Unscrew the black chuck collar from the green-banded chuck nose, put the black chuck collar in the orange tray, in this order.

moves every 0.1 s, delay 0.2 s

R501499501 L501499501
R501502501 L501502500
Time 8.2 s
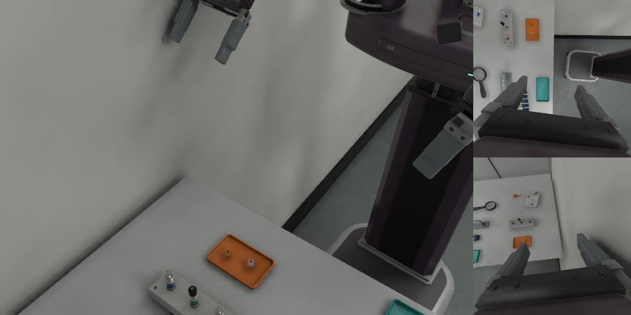C542 R477593431453571448419489558094e538493470 L562596364475595518573506568094e611492388

R501508500e500509500 L501508500e500509500
R501516500e501518500 L501517500e500518500
R502523500e499523500 L501523501e500523500
R501526501e496525499 L501526501e498523498
R501523501e498523500 L501523501e499522499
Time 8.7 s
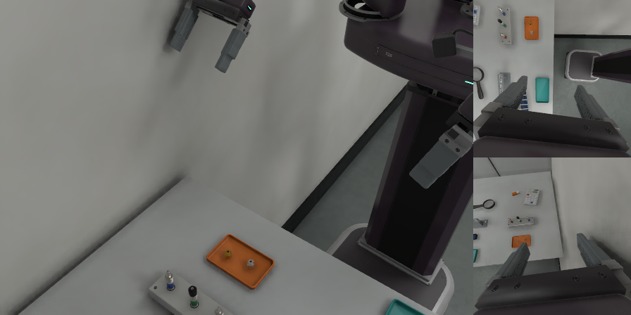C542 R477600431453571448419489558094e538499469 L562603364475595518573506568094e611499388

R501520501e500521500 L501521501e500521500
R502517500e503519500 L502517501e502520501
R501510500e505515501 L502510501e503516503
hold
hold
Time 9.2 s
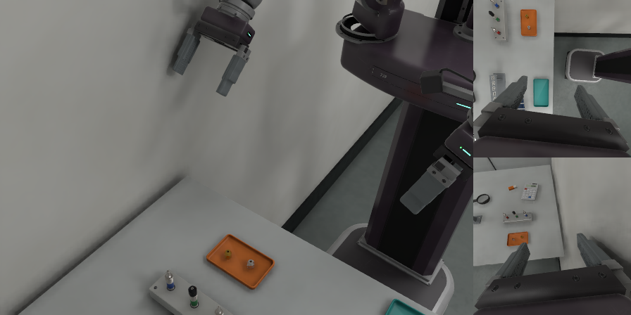C542 R477610430453571448419489558094e538510469 L562613364475595518573506568094e611509388

hold
hold
L501500500
R502501493500499499500
R502504481499497496500
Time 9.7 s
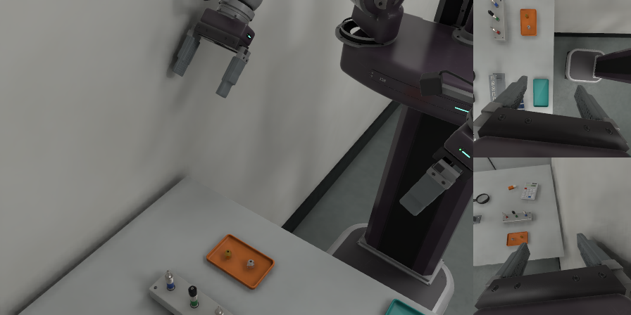C542 R476610430453571448419489558094e538510470 L562613364475595518573506568094e611510388

R502508467498495493500
R501511455498494490500
R501513449498493489500
R502514448499492490500
R502514449500492490497
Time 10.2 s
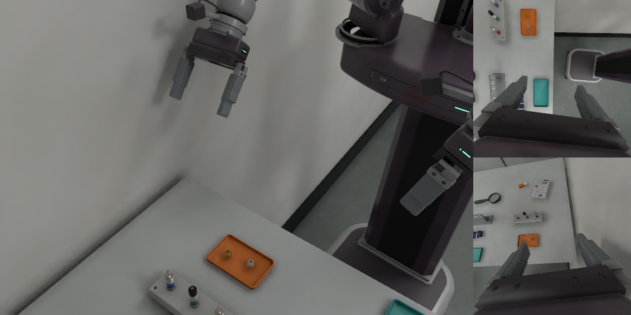C542 R477615411468575443414502551094e529514460 L562613364475595518573506569094e611510388

R502514449501493490500
R502516450501493491483
R502518451502493492500
R501520452504493493485
R501522452505493495500
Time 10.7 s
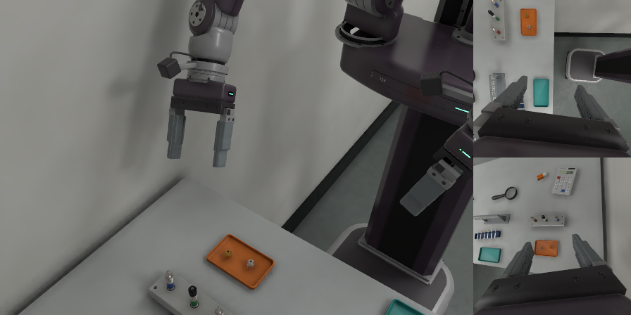C542 R477625384489581442410516539077e519525443 L562613364475595518573506569094e611509388

R500524454507494497481
R499527457510494498500
R499529461513494500489
R498529468515495504500
R498527477516496507500
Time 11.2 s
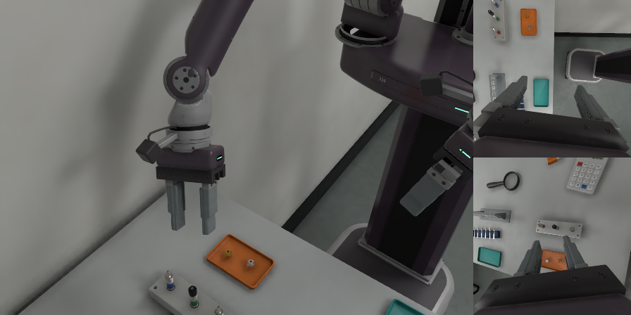C542 R477639360502590456406517531032e515545425 L562613364475595518573506569094e611509388

R498524485516497508500
R497520491515498509500
R497514495512499508500
R498509498508499506500
hold
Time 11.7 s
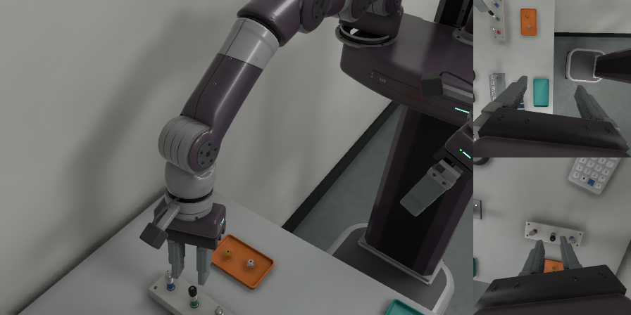C542 R476651351492598482404497527032e518566413 L562613364475595518573506569094e611509388

R500500501501500501500
hold
hold
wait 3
R501498502
R501498503
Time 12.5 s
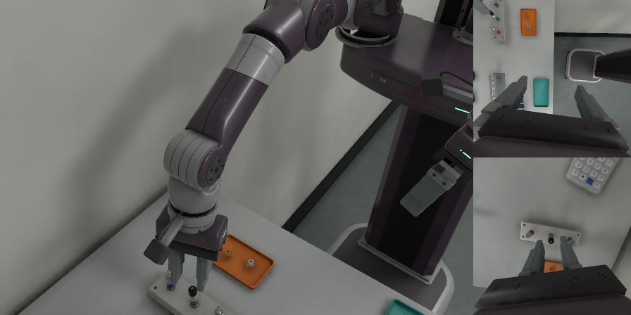C542 R476652351490598485404494527032e519569411 L562613364475595518573506569094e611509388

hold
hold
hold
R502507500500505499500
R503514500500510498500
R503517500501509498500
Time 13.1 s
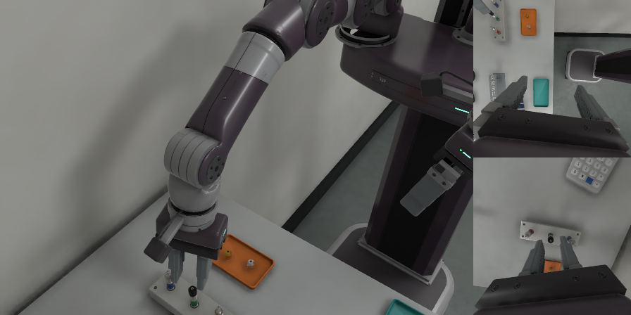C542 R476652351490598485404494528032e519569411 L562613364475595518573506568094e611509388

R501515501500506499500
R501511502500503499500
R501506501500502500500
R501502501
hold
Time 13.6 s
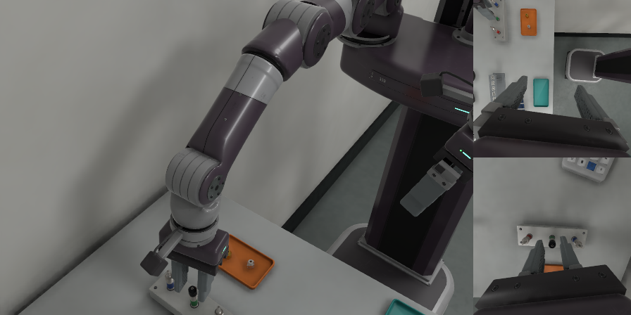C542 R476660351491599488408497539032e518577411 L562613364475595518573506569094e611509388

hold
R501499501500500500468
hold
hold
hold
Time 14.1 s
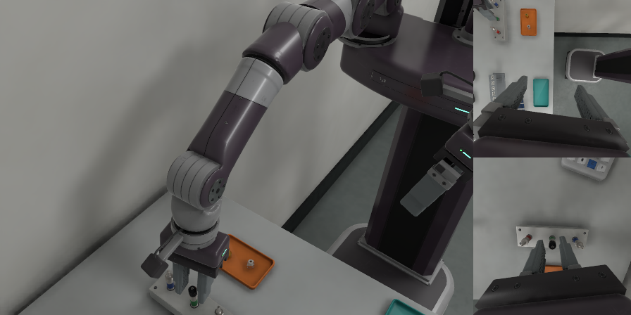C542 R476660351491599488408496540013e518577411 L562613364475595518573506568094e611509388

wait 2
R501499501502477502500
R501499501504454505500
R501499501504445507500
R501499501504444507500
R501499501505444507500
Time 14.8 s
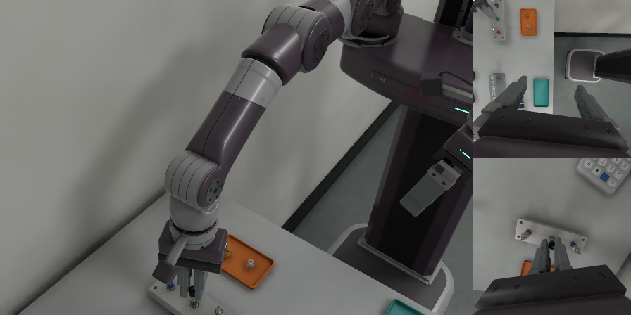C542 R476660351491599487400491497013e518577411 L562613364475595518573506569094e611509388

R501499501505445507500
R501499501504445507500
R501499501504444507500
R501499501504444507500
R501499501504445506500
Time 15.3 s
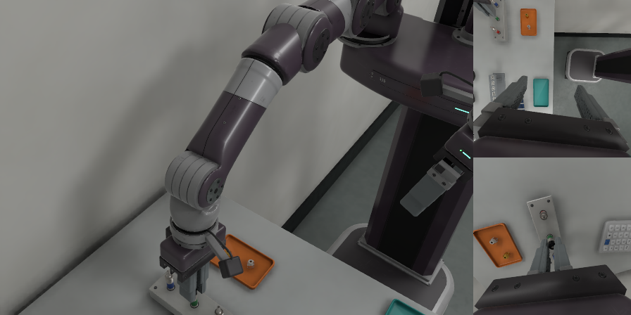C542 R476660351491599487453485413014e518577411 L562613364475595518573506568094e611509388

R501499501505445506500
R501499501505445507500
R501499501504444507500
R501499501504444506500
R501499501505445506500
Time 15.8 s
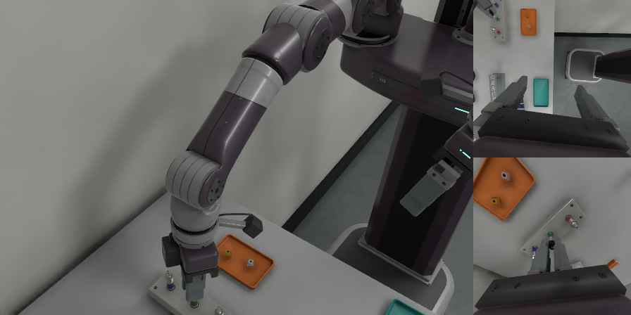C542 R476660351491599488543493410013e519577411 L562613364475595518573506569094e611509388

R501499501505445507500
R501499501505444507500
R501498501505444507500
R501498500505445507500
R501498500505445508500
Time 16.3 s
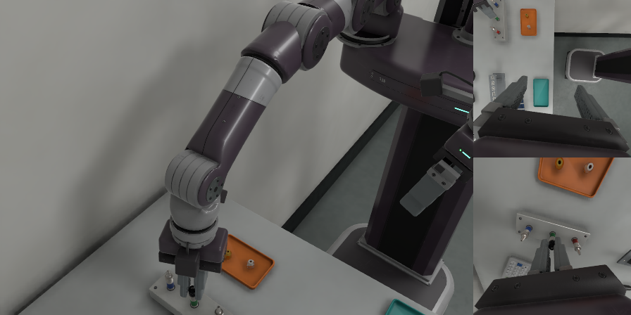C542 R476660351492599487600508503013e518577411 L562613364475595518573506569094e611509388

R501498500504444508500
R501498501504444507500
R501497501504445507500
R501497501504444507500
R501497500504444507500
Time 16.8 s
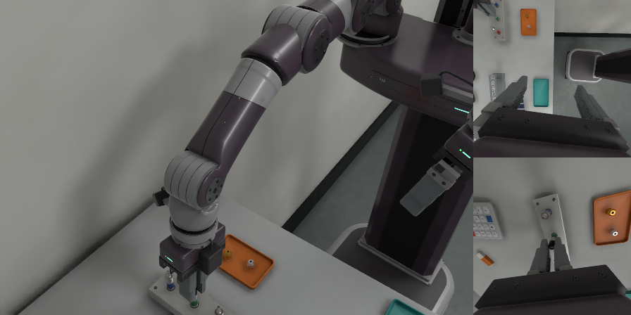C542 R476660351492599488547514587014e518578411 L562613364475595518573506569094e612509388

R501496500504445507500
R501496501503445506500
R501496501503448505500
R501496501502467504500
R501496501501488502500
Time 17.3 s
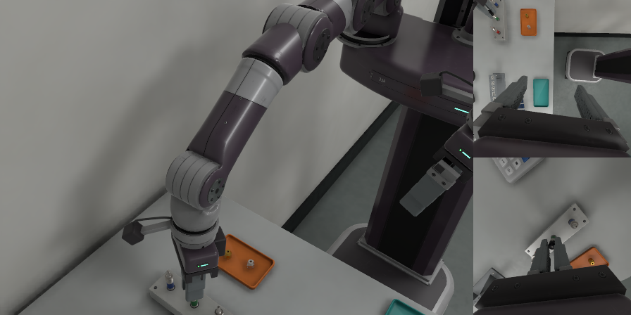C542 R476660351491599487448506585013e518577411 L562613364475595518573506568094e612509388

hold
hold
R502496501499500500510
hold
hold
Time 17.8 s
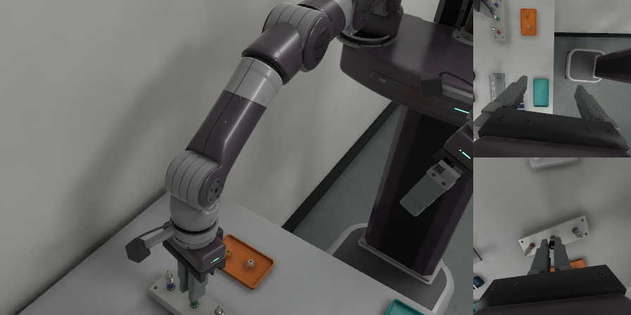C542 R476660351491599488432503574013e518576411 L562613364475595518573506569094e612509388

R501500502
R500500501500504500500
R501500501498523497500
R501500501496544495500
R501500502496554494500
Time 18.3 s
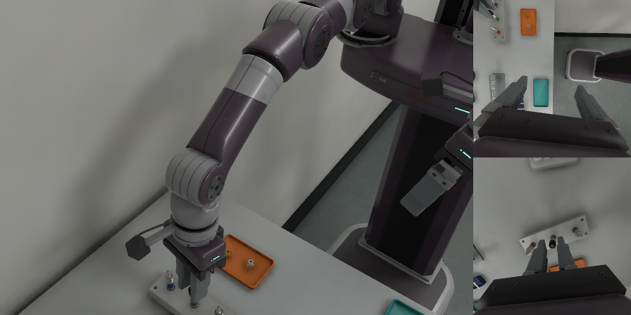C542 R476659351491599487437504578023e519576411 L562613364475595518573506569094e611509388

R501500502496555494500
R501500501495556494500
R501500501495556494500
R501499501495555494500
R501499501495555494500
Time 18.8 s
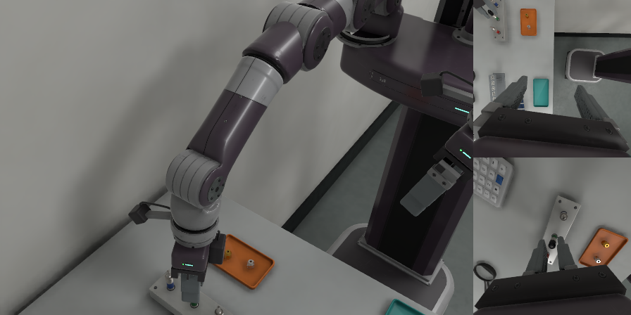C542 R476660351491599487531515594023e519577411 L562613364475595518573506569094e611509388

R501499501495556493500
R501499501495556493500
R501499502496555494500
R501499501496555494500
R501499501495555493500
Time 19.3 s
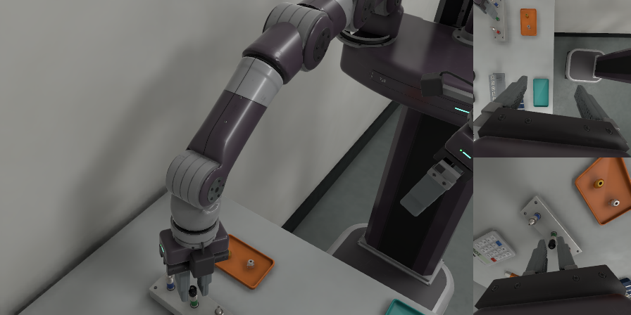C542 R476660351491599487595513529023e519577411 L562613364475595518573506569094e611509388

R501499501495555494500
R501499502495556494500
R501499501495556494500
R501499501495555494500
R501499501495555494500
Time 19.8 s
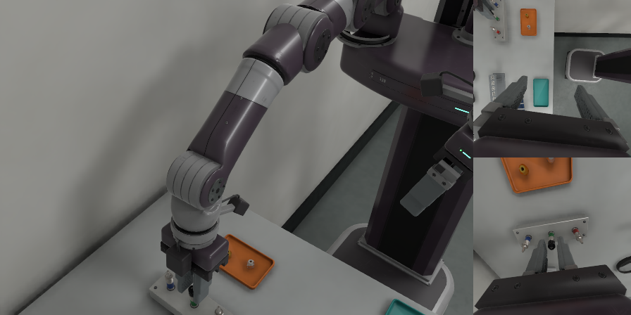C542 R476660351491599487566497425023e519577411 L562613364475595518573506569094e611509388

R500498501495555494500
R500498501495555493500
R501499501495556493500
R501499501495556494500
R501499501495555494500
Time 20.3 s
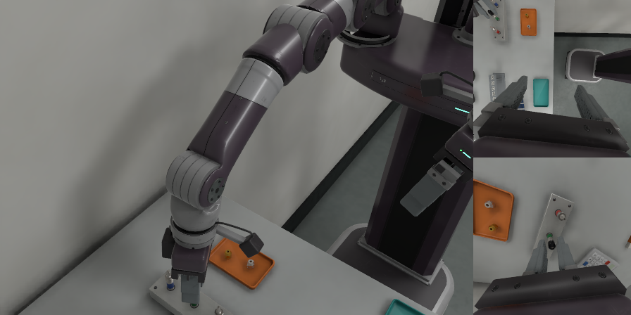C542 R476660351491599488469485406023e518578411 L562613364475595518573506569094e611509388

R501499501495551495477
R501499502497531497500
R501499501499508499500
R501499501
hold
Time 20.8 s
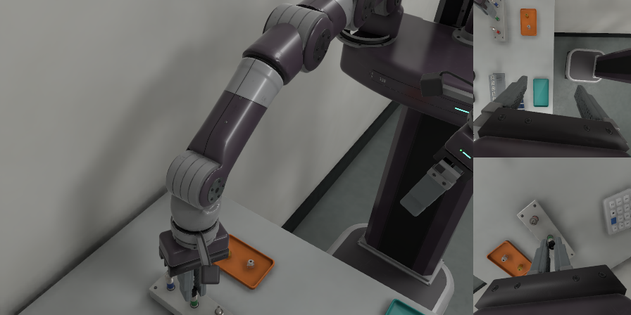C542 R476660351491599487411486457014e519578411 L562613364475595518573506569094e611509388

hold
hold
hold
R501499501502477503500
R501499501504454506500
R501499501504446507500
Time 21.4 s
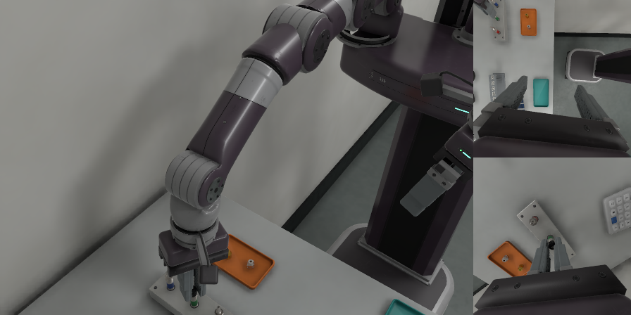C542 R476660351491599487418486444014e518578411 L562613364475595518573506569094e611509388

R501499501504445507500
R501499501504445506500
R501499501504445506500
R501499501504445506500
R501499501505445507500
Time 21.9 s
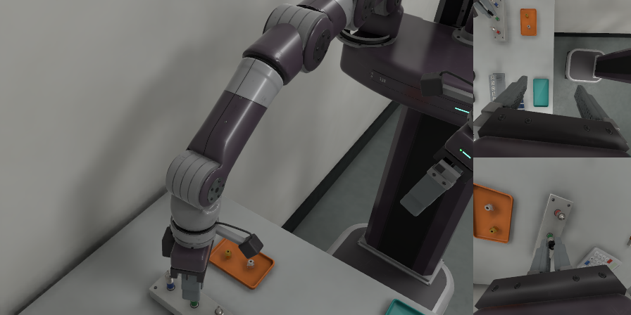C542 R476660351491599487507488401014e519578411 L562613364475595518573506568094e611509388

R501499501505445507500
R501499501504445506500
R501499500504445506500
R501499500505445507500
R501499500505445507500
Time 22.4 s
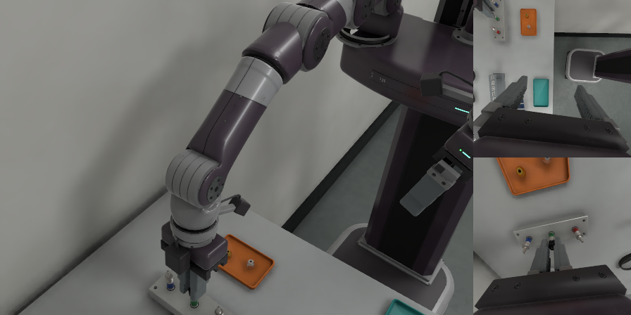C542 R476660351492599487589501455013e518577411 L562613364475595518573506568094e611509388

R501498500505445507500
R501498500504445507500
R501498500504444508500
R501498500504444508500
R501498500504445507500
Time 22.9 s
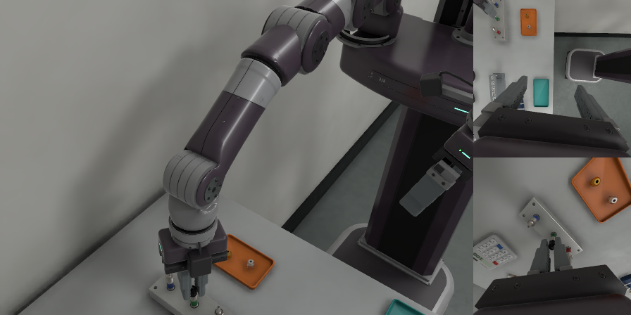C542 R476660351492599487584514553014e518578411 L562613364475595518573506569094e611509388

R502497500504445507500
R502497500504445507500
R502497500504445507500
R502496501504445506500
R502496501504445506500
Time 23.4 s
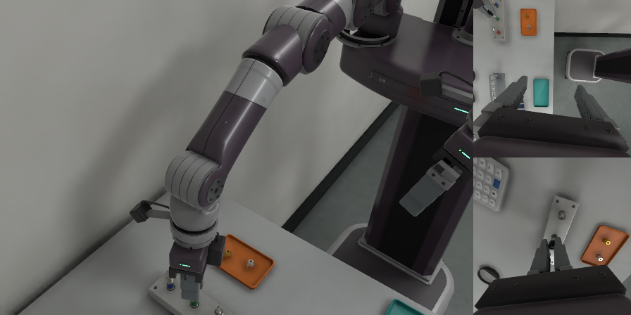C542 R476660351491599488496511599013e519578411 L562613364475595518573506568094e612509388

R501496501503448506500
R501496501502468503500
R501496501501488501500
hold
hold
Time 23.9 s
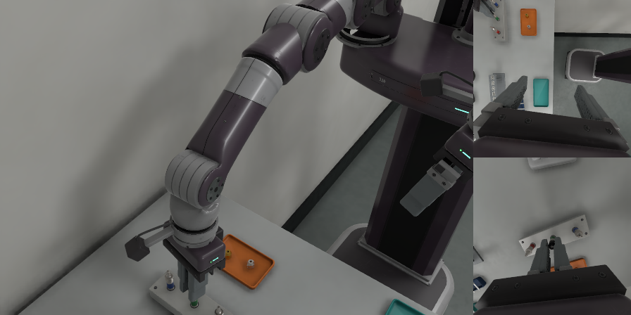C542 R476660351491599488432503574013e519578411 L562613364475595518573506569094e612509388

R501496501499500500510
hold
hold
hold
R501500501500504500500
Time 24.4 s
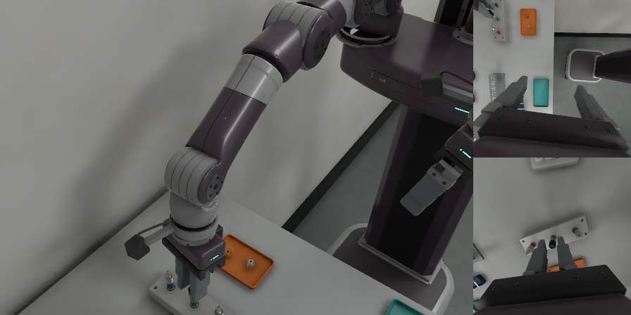C542 R476659351491599487432504573023e519577411 L562613364475595518573506568094e611509388

R501500501499523498500
R501500501497544495500
R501500501495554494500
R501500502495555494500
R501500502495556494500
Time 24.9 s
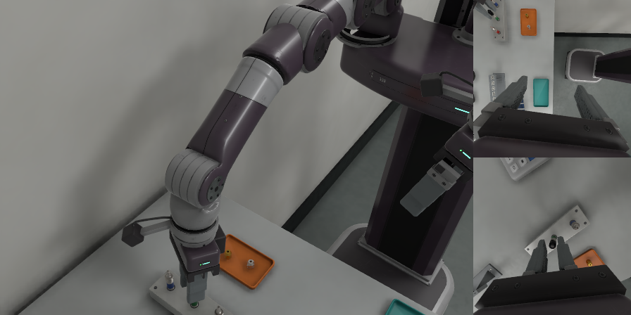C542 R476660351491599487480511597023e519578411 L562613364475595518573506569094e611509388

R501499501495555494500
R501499501495555494500
R501500501495556493500
R501500501495556493500
R501499501496555494500
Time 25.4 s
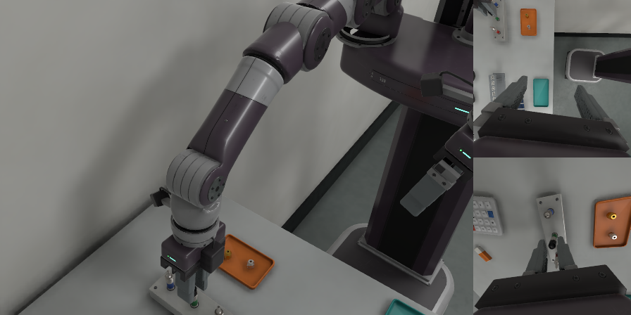C542 R476660351491599487574516565023e519577411 L562613364475595518573506569094e611509388

R501498501496555494500
R501499501495555494500e499499499 Le499501499
R501499502495556493500
R501499502495556493500
R501498501495555494500
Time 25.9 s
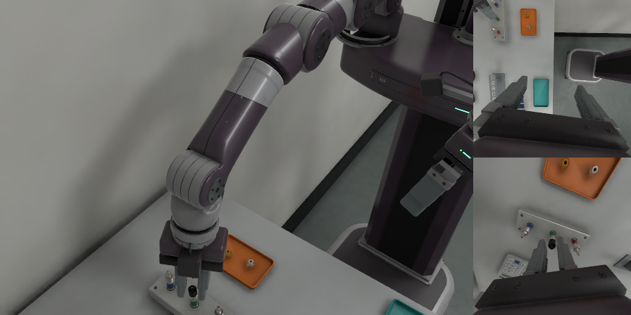C542 R476660351491599487597506478023e519577411 L562613364475595518573506569094e611509388

R501499501495555494500
R501499501495555494500
R501499501495555494500
R501499501495555493500
R501499501495556493500
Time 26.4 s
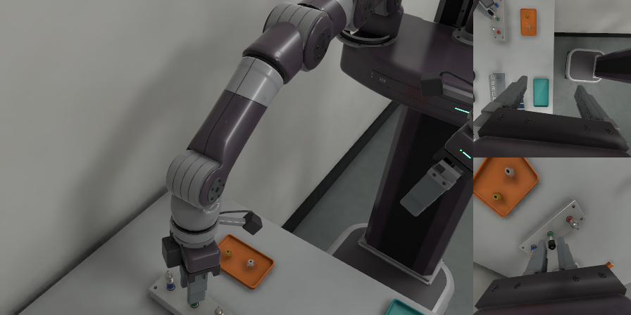C542 R476660351490599487521489403023e519577411 L562613364475595518573506569094e611509388

R501499501495556494500
R501499501495555494500
R501498501495555494500
R501499501496551494477
R501499501497531497500
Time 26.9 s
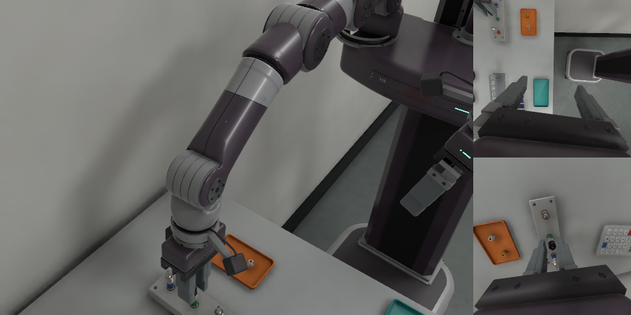C542 R476660351491599487426485434023e519577411 L562613364475595518573506569094e611509388

R501499501499509499500
R501499502500499500500
hold
hold
hold
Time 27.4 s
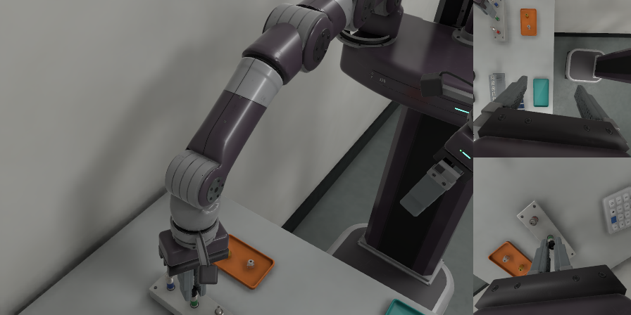C542 R476660351491599487411487456014e519577411 L562613364475595518573506569094e611509388

hold
R501499501502477503500
R501499501504454506500
R501499501504445507500
R500499501504445507500
R500499501504445507500
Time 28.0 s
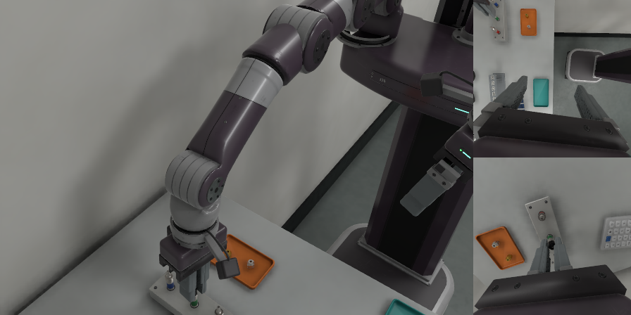C542 R476660351491599488447485416014e519578411 L562613364475595518573506568094e612509388

R500499501504445507500
R500499501504445506500
R500499501505445506500
R500499501505445507500
R500499500504445507500
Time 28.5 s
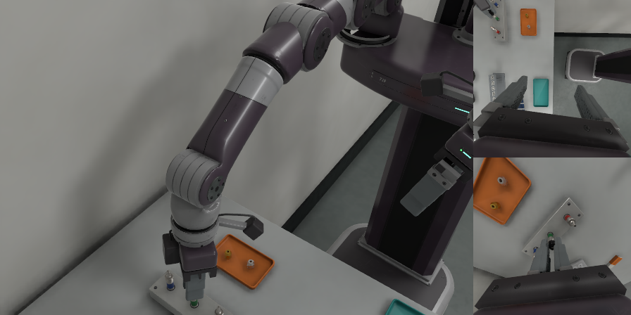C542 R476660351491599487546493412014e519578411 L562613364475595518573506569094e611510388

R500499500504445506500
R501499500505445507500
R501499500505445507500
R501499500504445507500
R501499500504445507500
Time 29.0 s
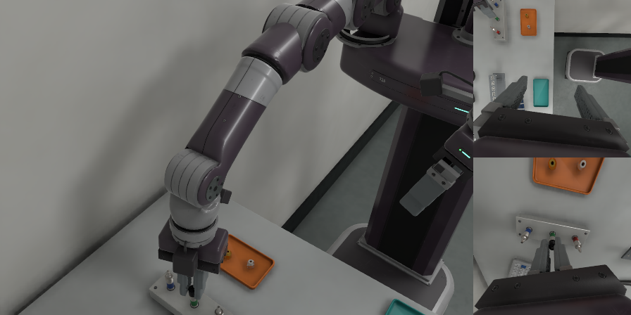C542 R476660351492599488600507494014e518578411 L562613364475595518573506568094e611510388

R501499500504445508500
R501499500504444508500
R501498500504444507500
R502498500504445507500
R502498500504445507500
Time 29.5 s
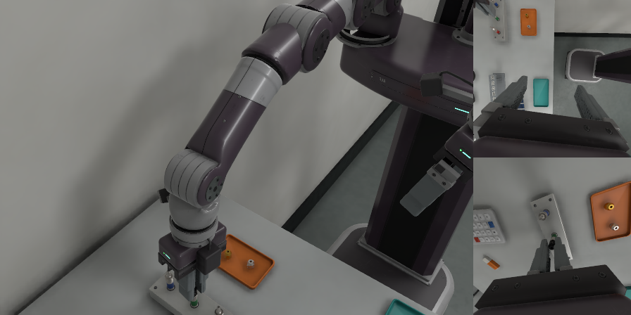C542 R476660351492599488555515582014e518578411 L562613364475595518573506569094e611509388

R502497500504445506500
R502497500504445506500
R502497501504445506500
R502496501503449506500
R502497501502468503500
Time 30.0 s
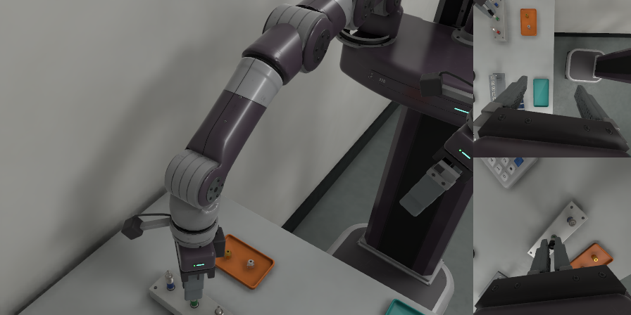C542 R476660351491599488456507590013e519577411 L562613364475595518573506568094e612509388

R502497501501488501500
hold
hold
R501497501500500500510
hold
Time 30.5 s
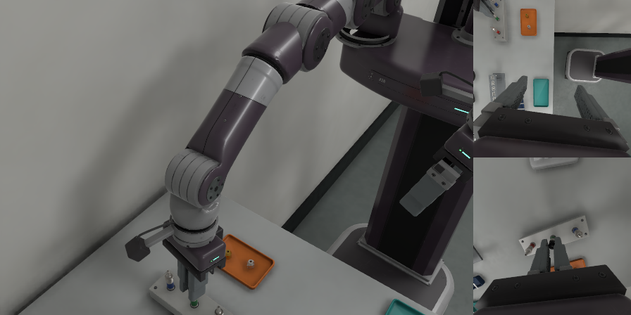C542 R476660351491599487432503573013e519577411 L562613364475595518573506569094e612509388

hold
hold
R501499501499504500500
R501499501498523498500
R501500501496544495500
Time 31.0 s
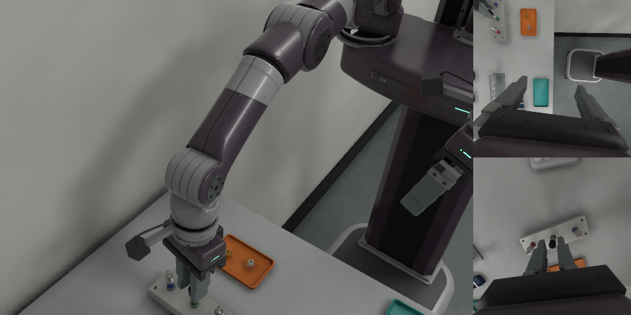C542 R476659351491599487434504575023e519577411 L562613364475595518573506569094e611509388

R501501502495554494500
R501500502495555494500
R501499501495556493500
R501500501496556493500
R501500501496555494500
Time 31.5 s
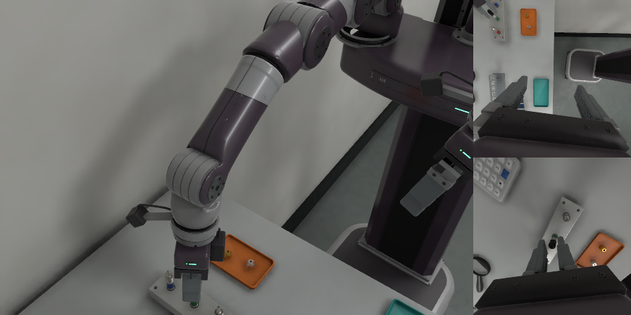C542 R476659351491599487521515597023e519577411 L562613364475595518573506568094e611509388

R501500501495555494500
R501499501495555494500
R501499501495555494500
R501499501495555494500
R501499502495556493500
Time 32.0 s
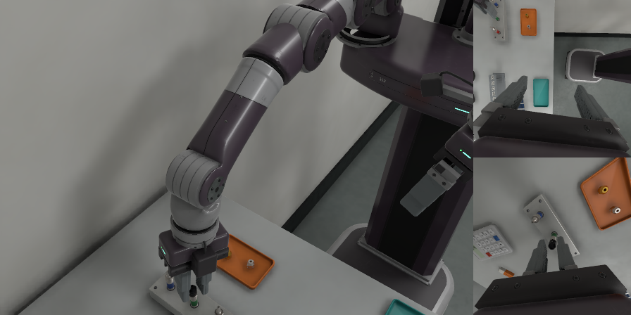C542 R476660351491599487595513529023e519578411 L562613364475595518573506569094e611509388

R501498501495556493500
R501498501495555494500
R501499501496555494500e499500499 Le498501499
R501499501495556493500
R501500502495555493500
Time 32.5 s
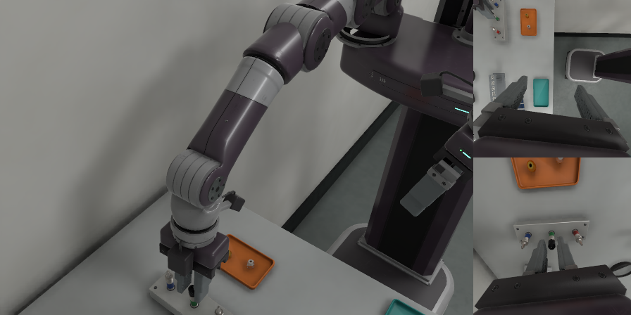C542 R476660351491599487574498433023e519577411 L562613364475595518573506569094e611509388

R500499501495555494500
R501498501495555494500
R501498501495555494500
R501499501495556494500
R501500502495556494500
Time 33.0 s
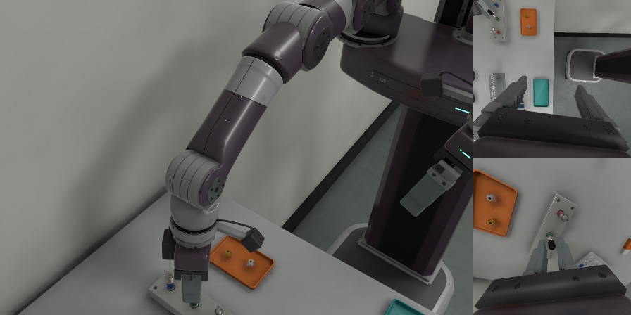C542 R476660351491599487479486403023e518577411 L562613364475595518573506568094e611509388

R501499501495555494500
R501499501496551494477
R501499501497530496500
hold
R501499501500499501500
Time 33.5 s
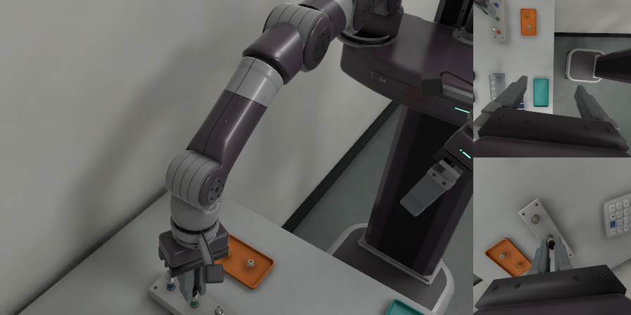C542 R476660351491599487411487456014e518577411 L562613364475595518573506569094e611509388

hold
hold
R501499501501477503500
R501499501503454505500
R501499501504446507500
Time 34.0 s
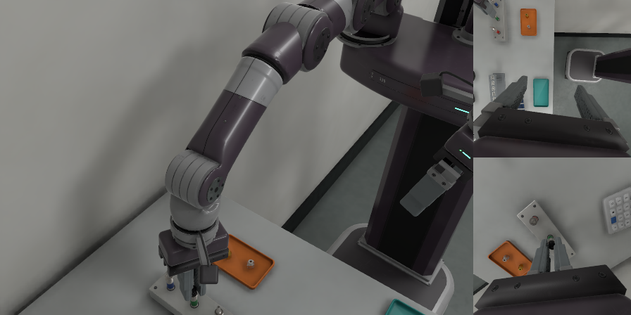C542 R476660351491599487418486444014e518577411 L562613364475595518573506568094e611509388

R501499501504446507500
R501499501504445507500
R501499501504445507500
R501499501504445507500
R501499501505445506500
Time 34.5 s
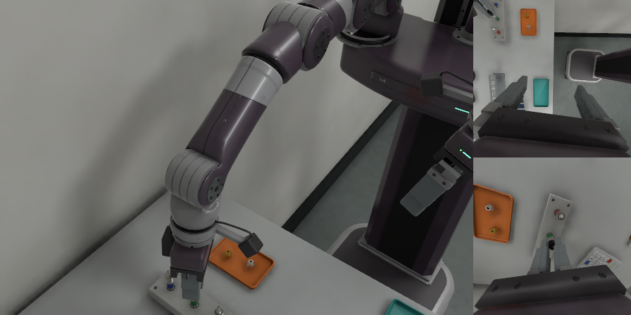C542 R476660351491599487496487401014e518577411 L562613364475595518573506569094e611509388

R501499501505445506500
R501499500504445506500
R501499500504445507500
R501499500505445507500
R501498500505445507500
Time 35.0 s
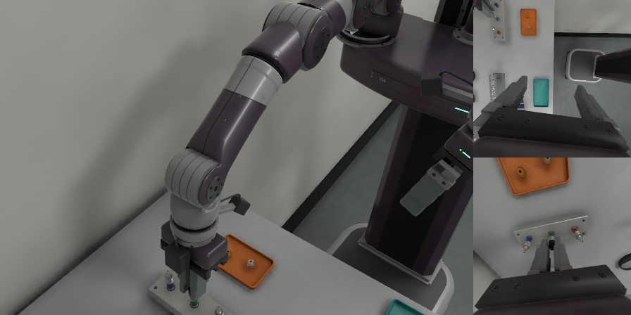C542 R476660351491599487589502454013e518577411 L562613364475595518573506568094e611509388

R501498500505445507500
R501498500504444507500
R501499500504445507500
R501498500504445508500
R501498500504444508500
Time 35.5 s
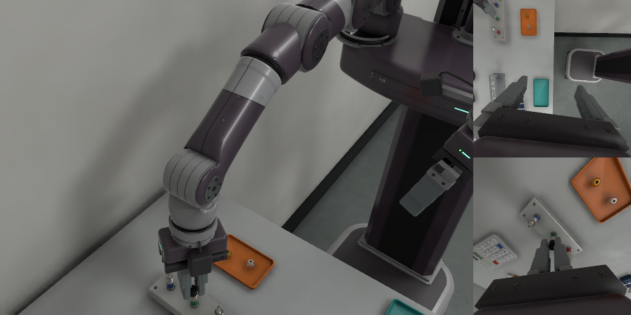C542 R476660351492599487584513552014e518578411 L562613364475595518573506569094e611509388

R502498500504445507500
R502497500504445507500
R502497500504445507500
R502496500504445506500
R502496501504445506500
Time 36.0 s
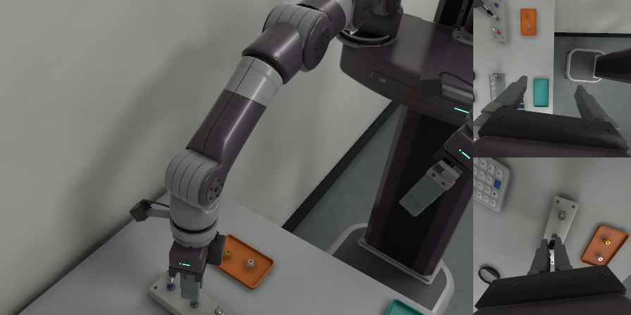C542 R476660351491599488496512599014e519577411 L562613364475595518573506568094e612509388

R502496501503448506500
R502496501502467504500
R502496501501488501500
hold
hold
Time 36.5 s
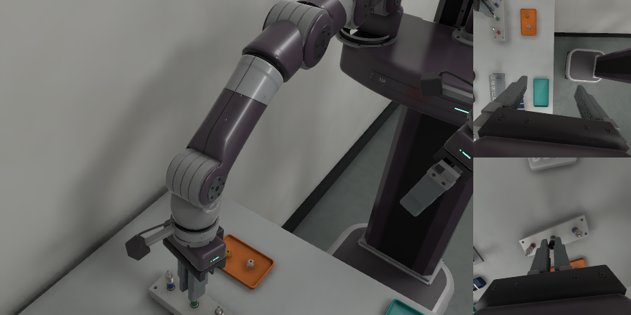C542 R476660351491599487432503574013e519576411 L562613364475595518573506569094e612509388

R502496501500500500510
hold
hold
hold
R500500501499505499500
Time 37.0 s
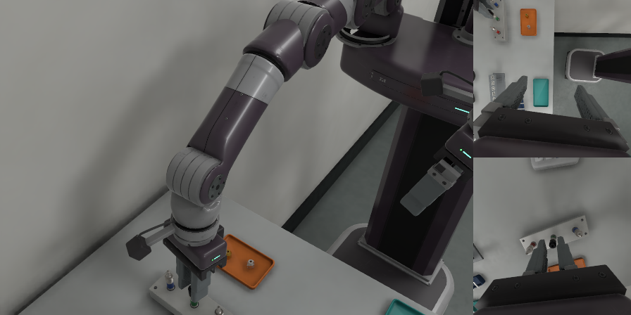C542 R477659351491599487432503573023e519576411 L563613364475595518573506569094e612509388

R500500501498524497500
R501500501496544495500
R501499501495553494500
R501499502495555494500
R501500501496556494500
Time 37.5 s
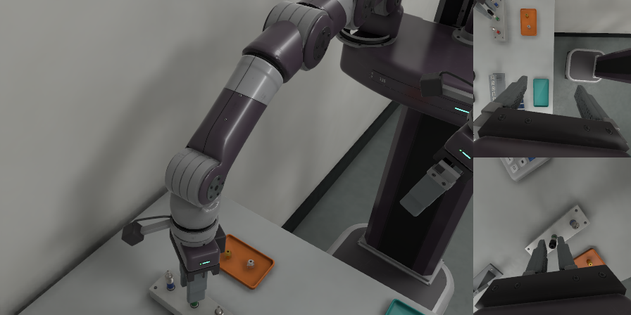C542 R476659351491599487480511597023e519576411 L562613364475595518573506568094e611509388

R501500501496555494500
R501500501495555494500
R501500502495556493500
R501499502495556493500
R501499501495555494500
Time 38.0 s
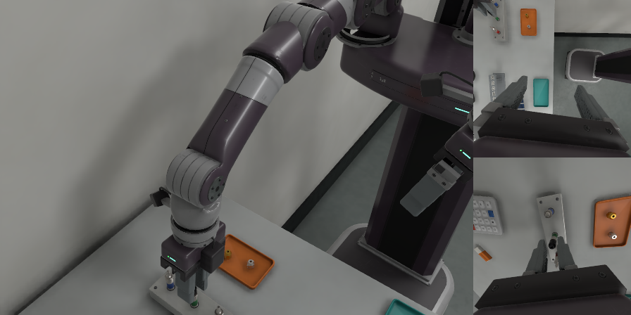C542 R476660351491599487574515565023e519577411 L562613364475595518573506569094e611509388

R501499501496555494500
R501499501496556494500
R501499501495556494500
R501499501495555494500
R501498501495555493500
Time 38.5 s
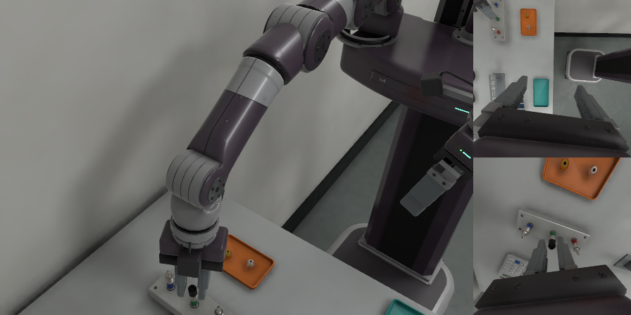C542 R476660351490599488594505468023e519577411 L562613364475595518573506569094e611509388

R501499501495555493500
R501499502495555494500
R501499502495555494500
R501498501495556494500
R500499501495556494500
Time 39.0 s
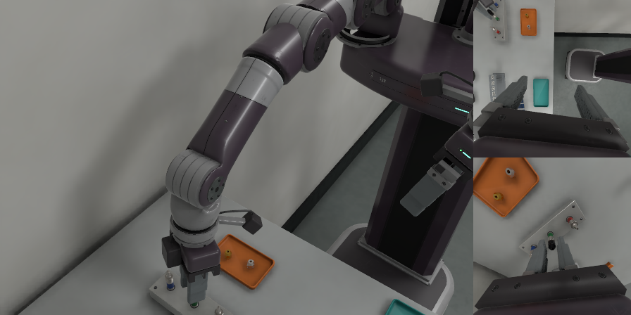C542 R476660351491599487521490403023e519577411 L562613364475595518573506569094e611509388

R501499501495555494500
R501499501495555494500
R501498501495555494500
R501499501495552494477
R501499501497531496500
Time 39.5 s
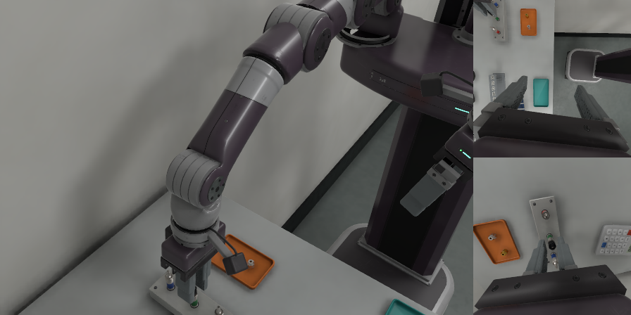C542 R476660351491599487426485434023e519577411 L562613364475595518573506569094e611509388

R501499501499509499500
R501499501500499501500
hold
hold
hold
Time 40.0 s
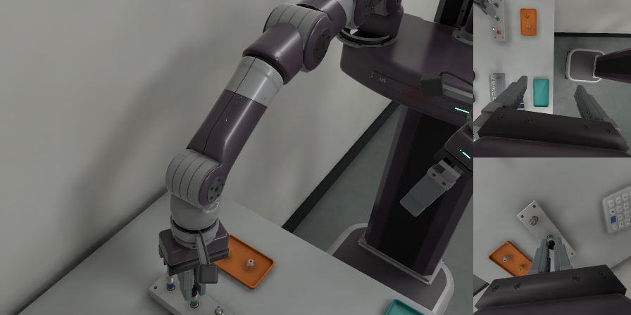C542 R476660351491599487411486456014e519577411 L562613364475595518573506568094e611509388

hold
R501499501502477503500
R501499501504454505500
R501499501504445507500
R501499501504445507500
R501499501504445506500
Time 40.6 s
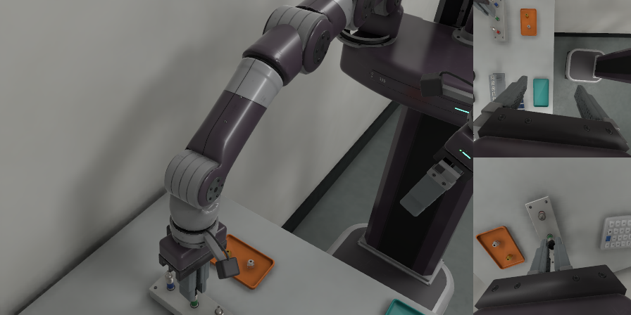C542 R476660351491599488447485416014e519578411 L562613364475595518573506569094e611509388

R500499501504445506500
R500499501504445506500
R500499501504445507500
R500499500504445507500
R501499500505445506500
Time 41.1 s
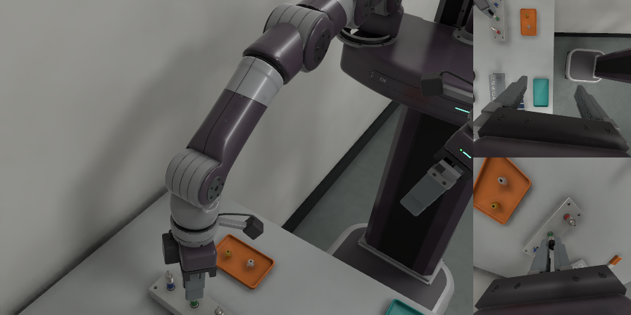C542 R476660351491599487546493412013e519577411 L562613364475595518573506569094e611509388

R501499500505445506500
R501499500504445507500
R501499500504445507500
R501499500505445507500
R501499500505445507500e500498498 Le500501499
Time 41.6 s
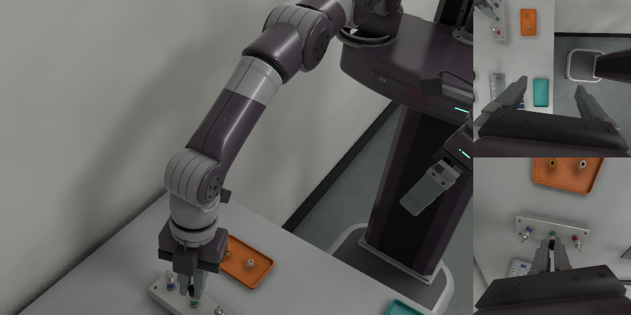C542 R476660351492599487600507494013e518578411 L562613364475595518573506568094e611509388

R501499500504445508500
R501498500503445508500
R501498500504444507500
R501498500504444507500
R502497500504445507500
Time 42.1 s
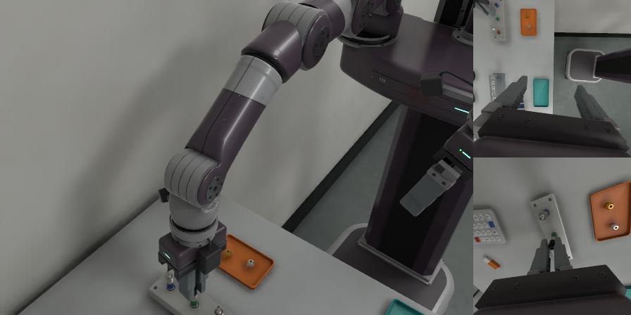C542 R476660351492599488555515582014e518577411 L562613364475595518573506569094e612510388

R502497500504445507500 L501499501
R501497500504445506500
R501498501504445506500
R501498501504449506500
R501498501503468504500
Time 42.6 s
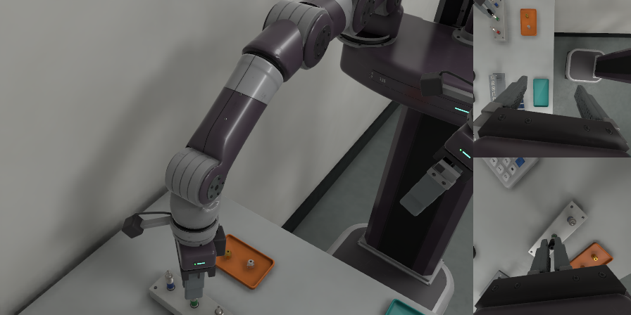C542 R476659351491599487466509594013e518576411 L562613364475595518573506568094e612510388

R500498501501488501500
hold
R501499501
hold
R501496501
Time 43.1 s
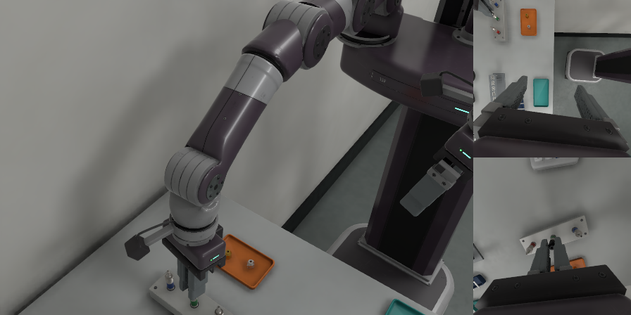C542 R476659351491599488432503574013e518576411 L562613364475595518573506568094e611510388

R501493501
R501490501
R501488502500501500500
R502489502500505500500
R503492503499509499500
R505494507499514498500
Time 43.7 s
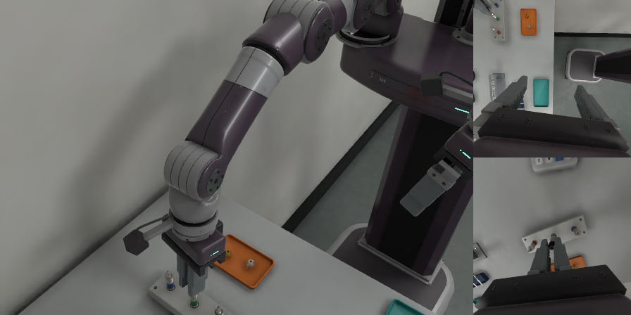C542 R476655351491599487434503575013e519572411 L562613364475595518573506568094e611510388

R507493511500518497500
R511494515500519497500
R513495518500519497500
R515497520501519497500
R516499522502519496500
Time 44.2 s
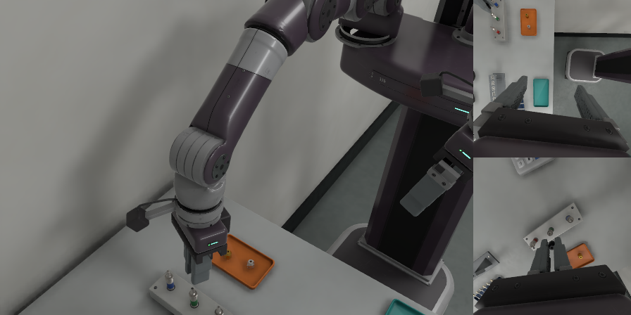C542 R480652356492599488458507591013e520561413 L562613364475595518573506568094e611510388

R517502523502519496500
R517505523501519497500
R517507523502519497500
R517509523502518497500
R515513521502518497500
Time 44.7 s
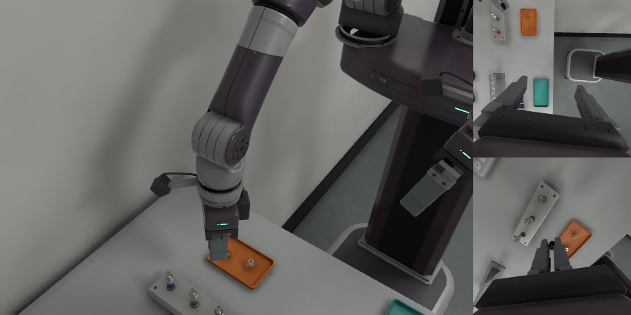C542 R488654367494600492493507600013e522551415 L562613364475595518573506568094e611510388

R513516518503519497500
R511520515503519497500
R509522512503518498500
R507521509502516498500
R504517504501512499500
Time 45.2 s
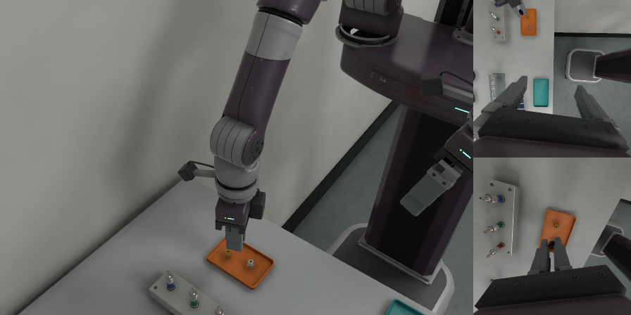C542 R495663376499600498528502596013e522554415 L562613364475595518573506569094e611510388

R501509502501507500500
R501502501
hold
hold
R499504500
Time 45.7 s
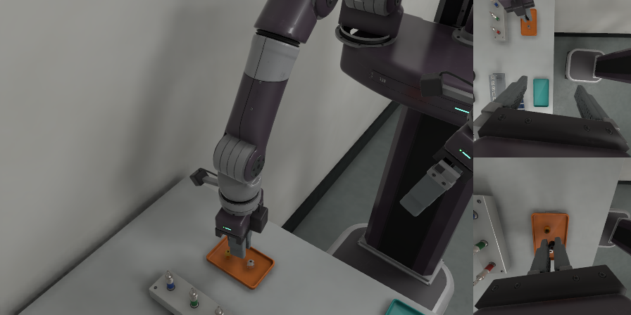C542 R496669378500600500543500590013e521557414 L562613364475595518573506569094e611510388

R498509500
R499511500
R500509500
R501507500
R501504501
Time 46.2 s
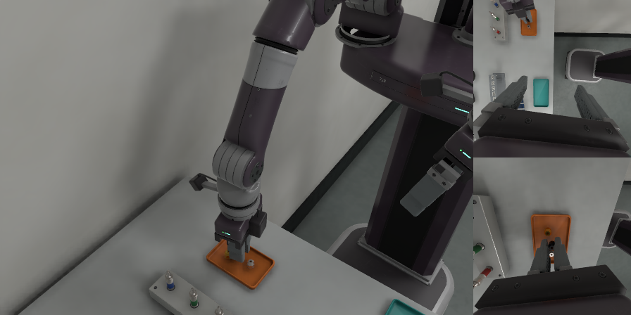C542 R496673378500600501543499590013e520562413 L562613364475595518573506569094e611510388

R501502501
hold
hold
hold
R500500501
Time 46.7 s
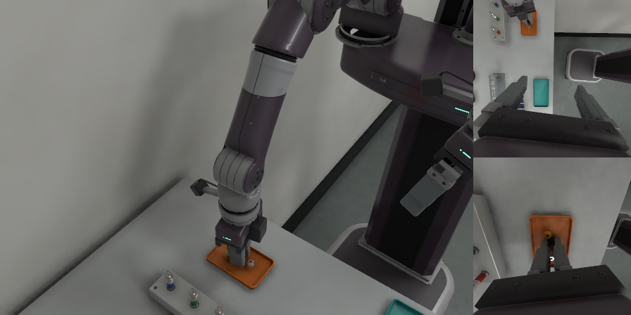C542 R496675378500600500543500590013e520563413 L562613364475595518573506569094e611510388

R500501501
hold
hold
R501500501500500500510
R501500501500500500508
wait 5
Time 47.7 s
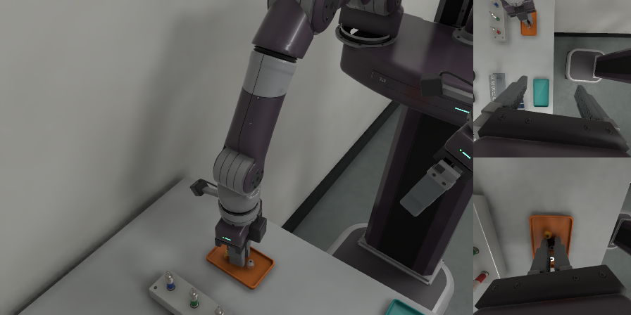C542 R495675378500600500543500590014e520563413 L562613364475595518573506568094e611510388

hold
R500494501
R500484501
R501474500498500501500
R501465500495500503500
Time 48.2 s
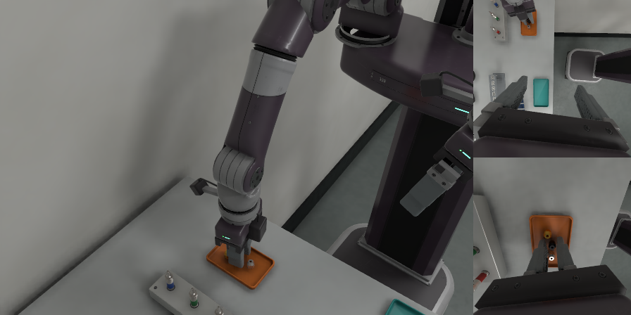C542 R495672378500600500543500590021e521561413 L562613364475595518573506569094e611510388

R501460501491500506514
R502457503488500509500
R503459504486500510533
R505463506486500510500
R505467507486500510523
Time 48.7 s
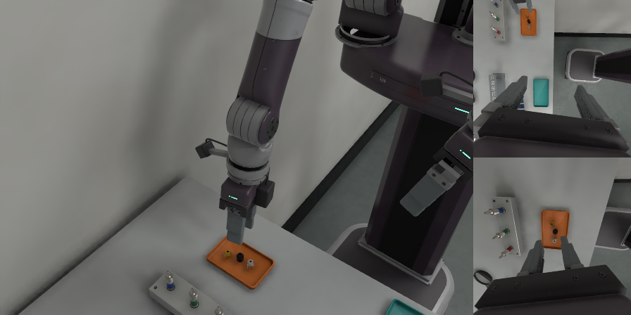C542 R496652378487597482541522588062e526539422 L562613364475595518573506568094e611510388

R506470508486500510500
R507474509487500510508e515480521 Le500500499
R508475510487500510500
R508478511487500509500
R508482511488500508500
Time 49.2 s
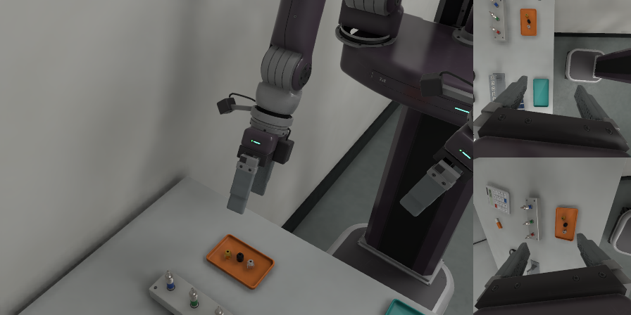C542 R499636383469585458534551579094e535525433 L562613364475595518573506568094e611510388

R506488508492500506500
hold
hold
hold
hold
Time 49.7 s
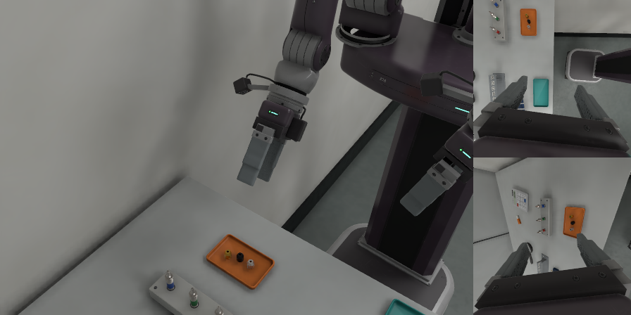C542 R501631386462577448529563572094e538522437 L562613364475595518573506569094e611510388

hold
hold
hold
hold
hold
hold
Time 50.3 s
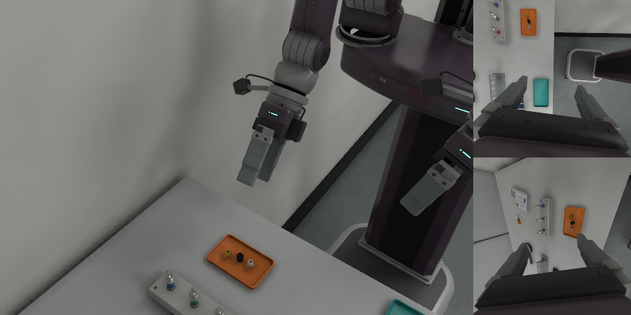C542 R501631386463577448529563572094e538522437 L562613364475595518573506568094e611510388

hold
hold
hold
hold
hold
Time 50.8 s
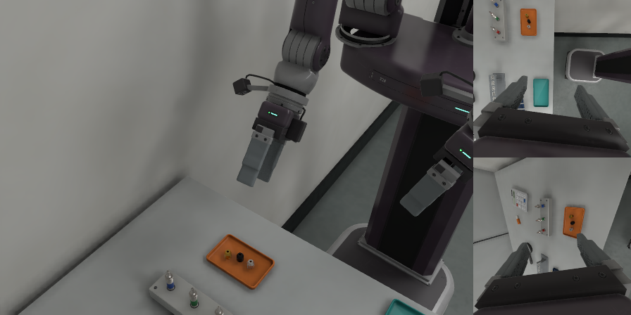C542 R501631386463577448529563572094e538522437 L562613364475595518573506569094e611510388

done
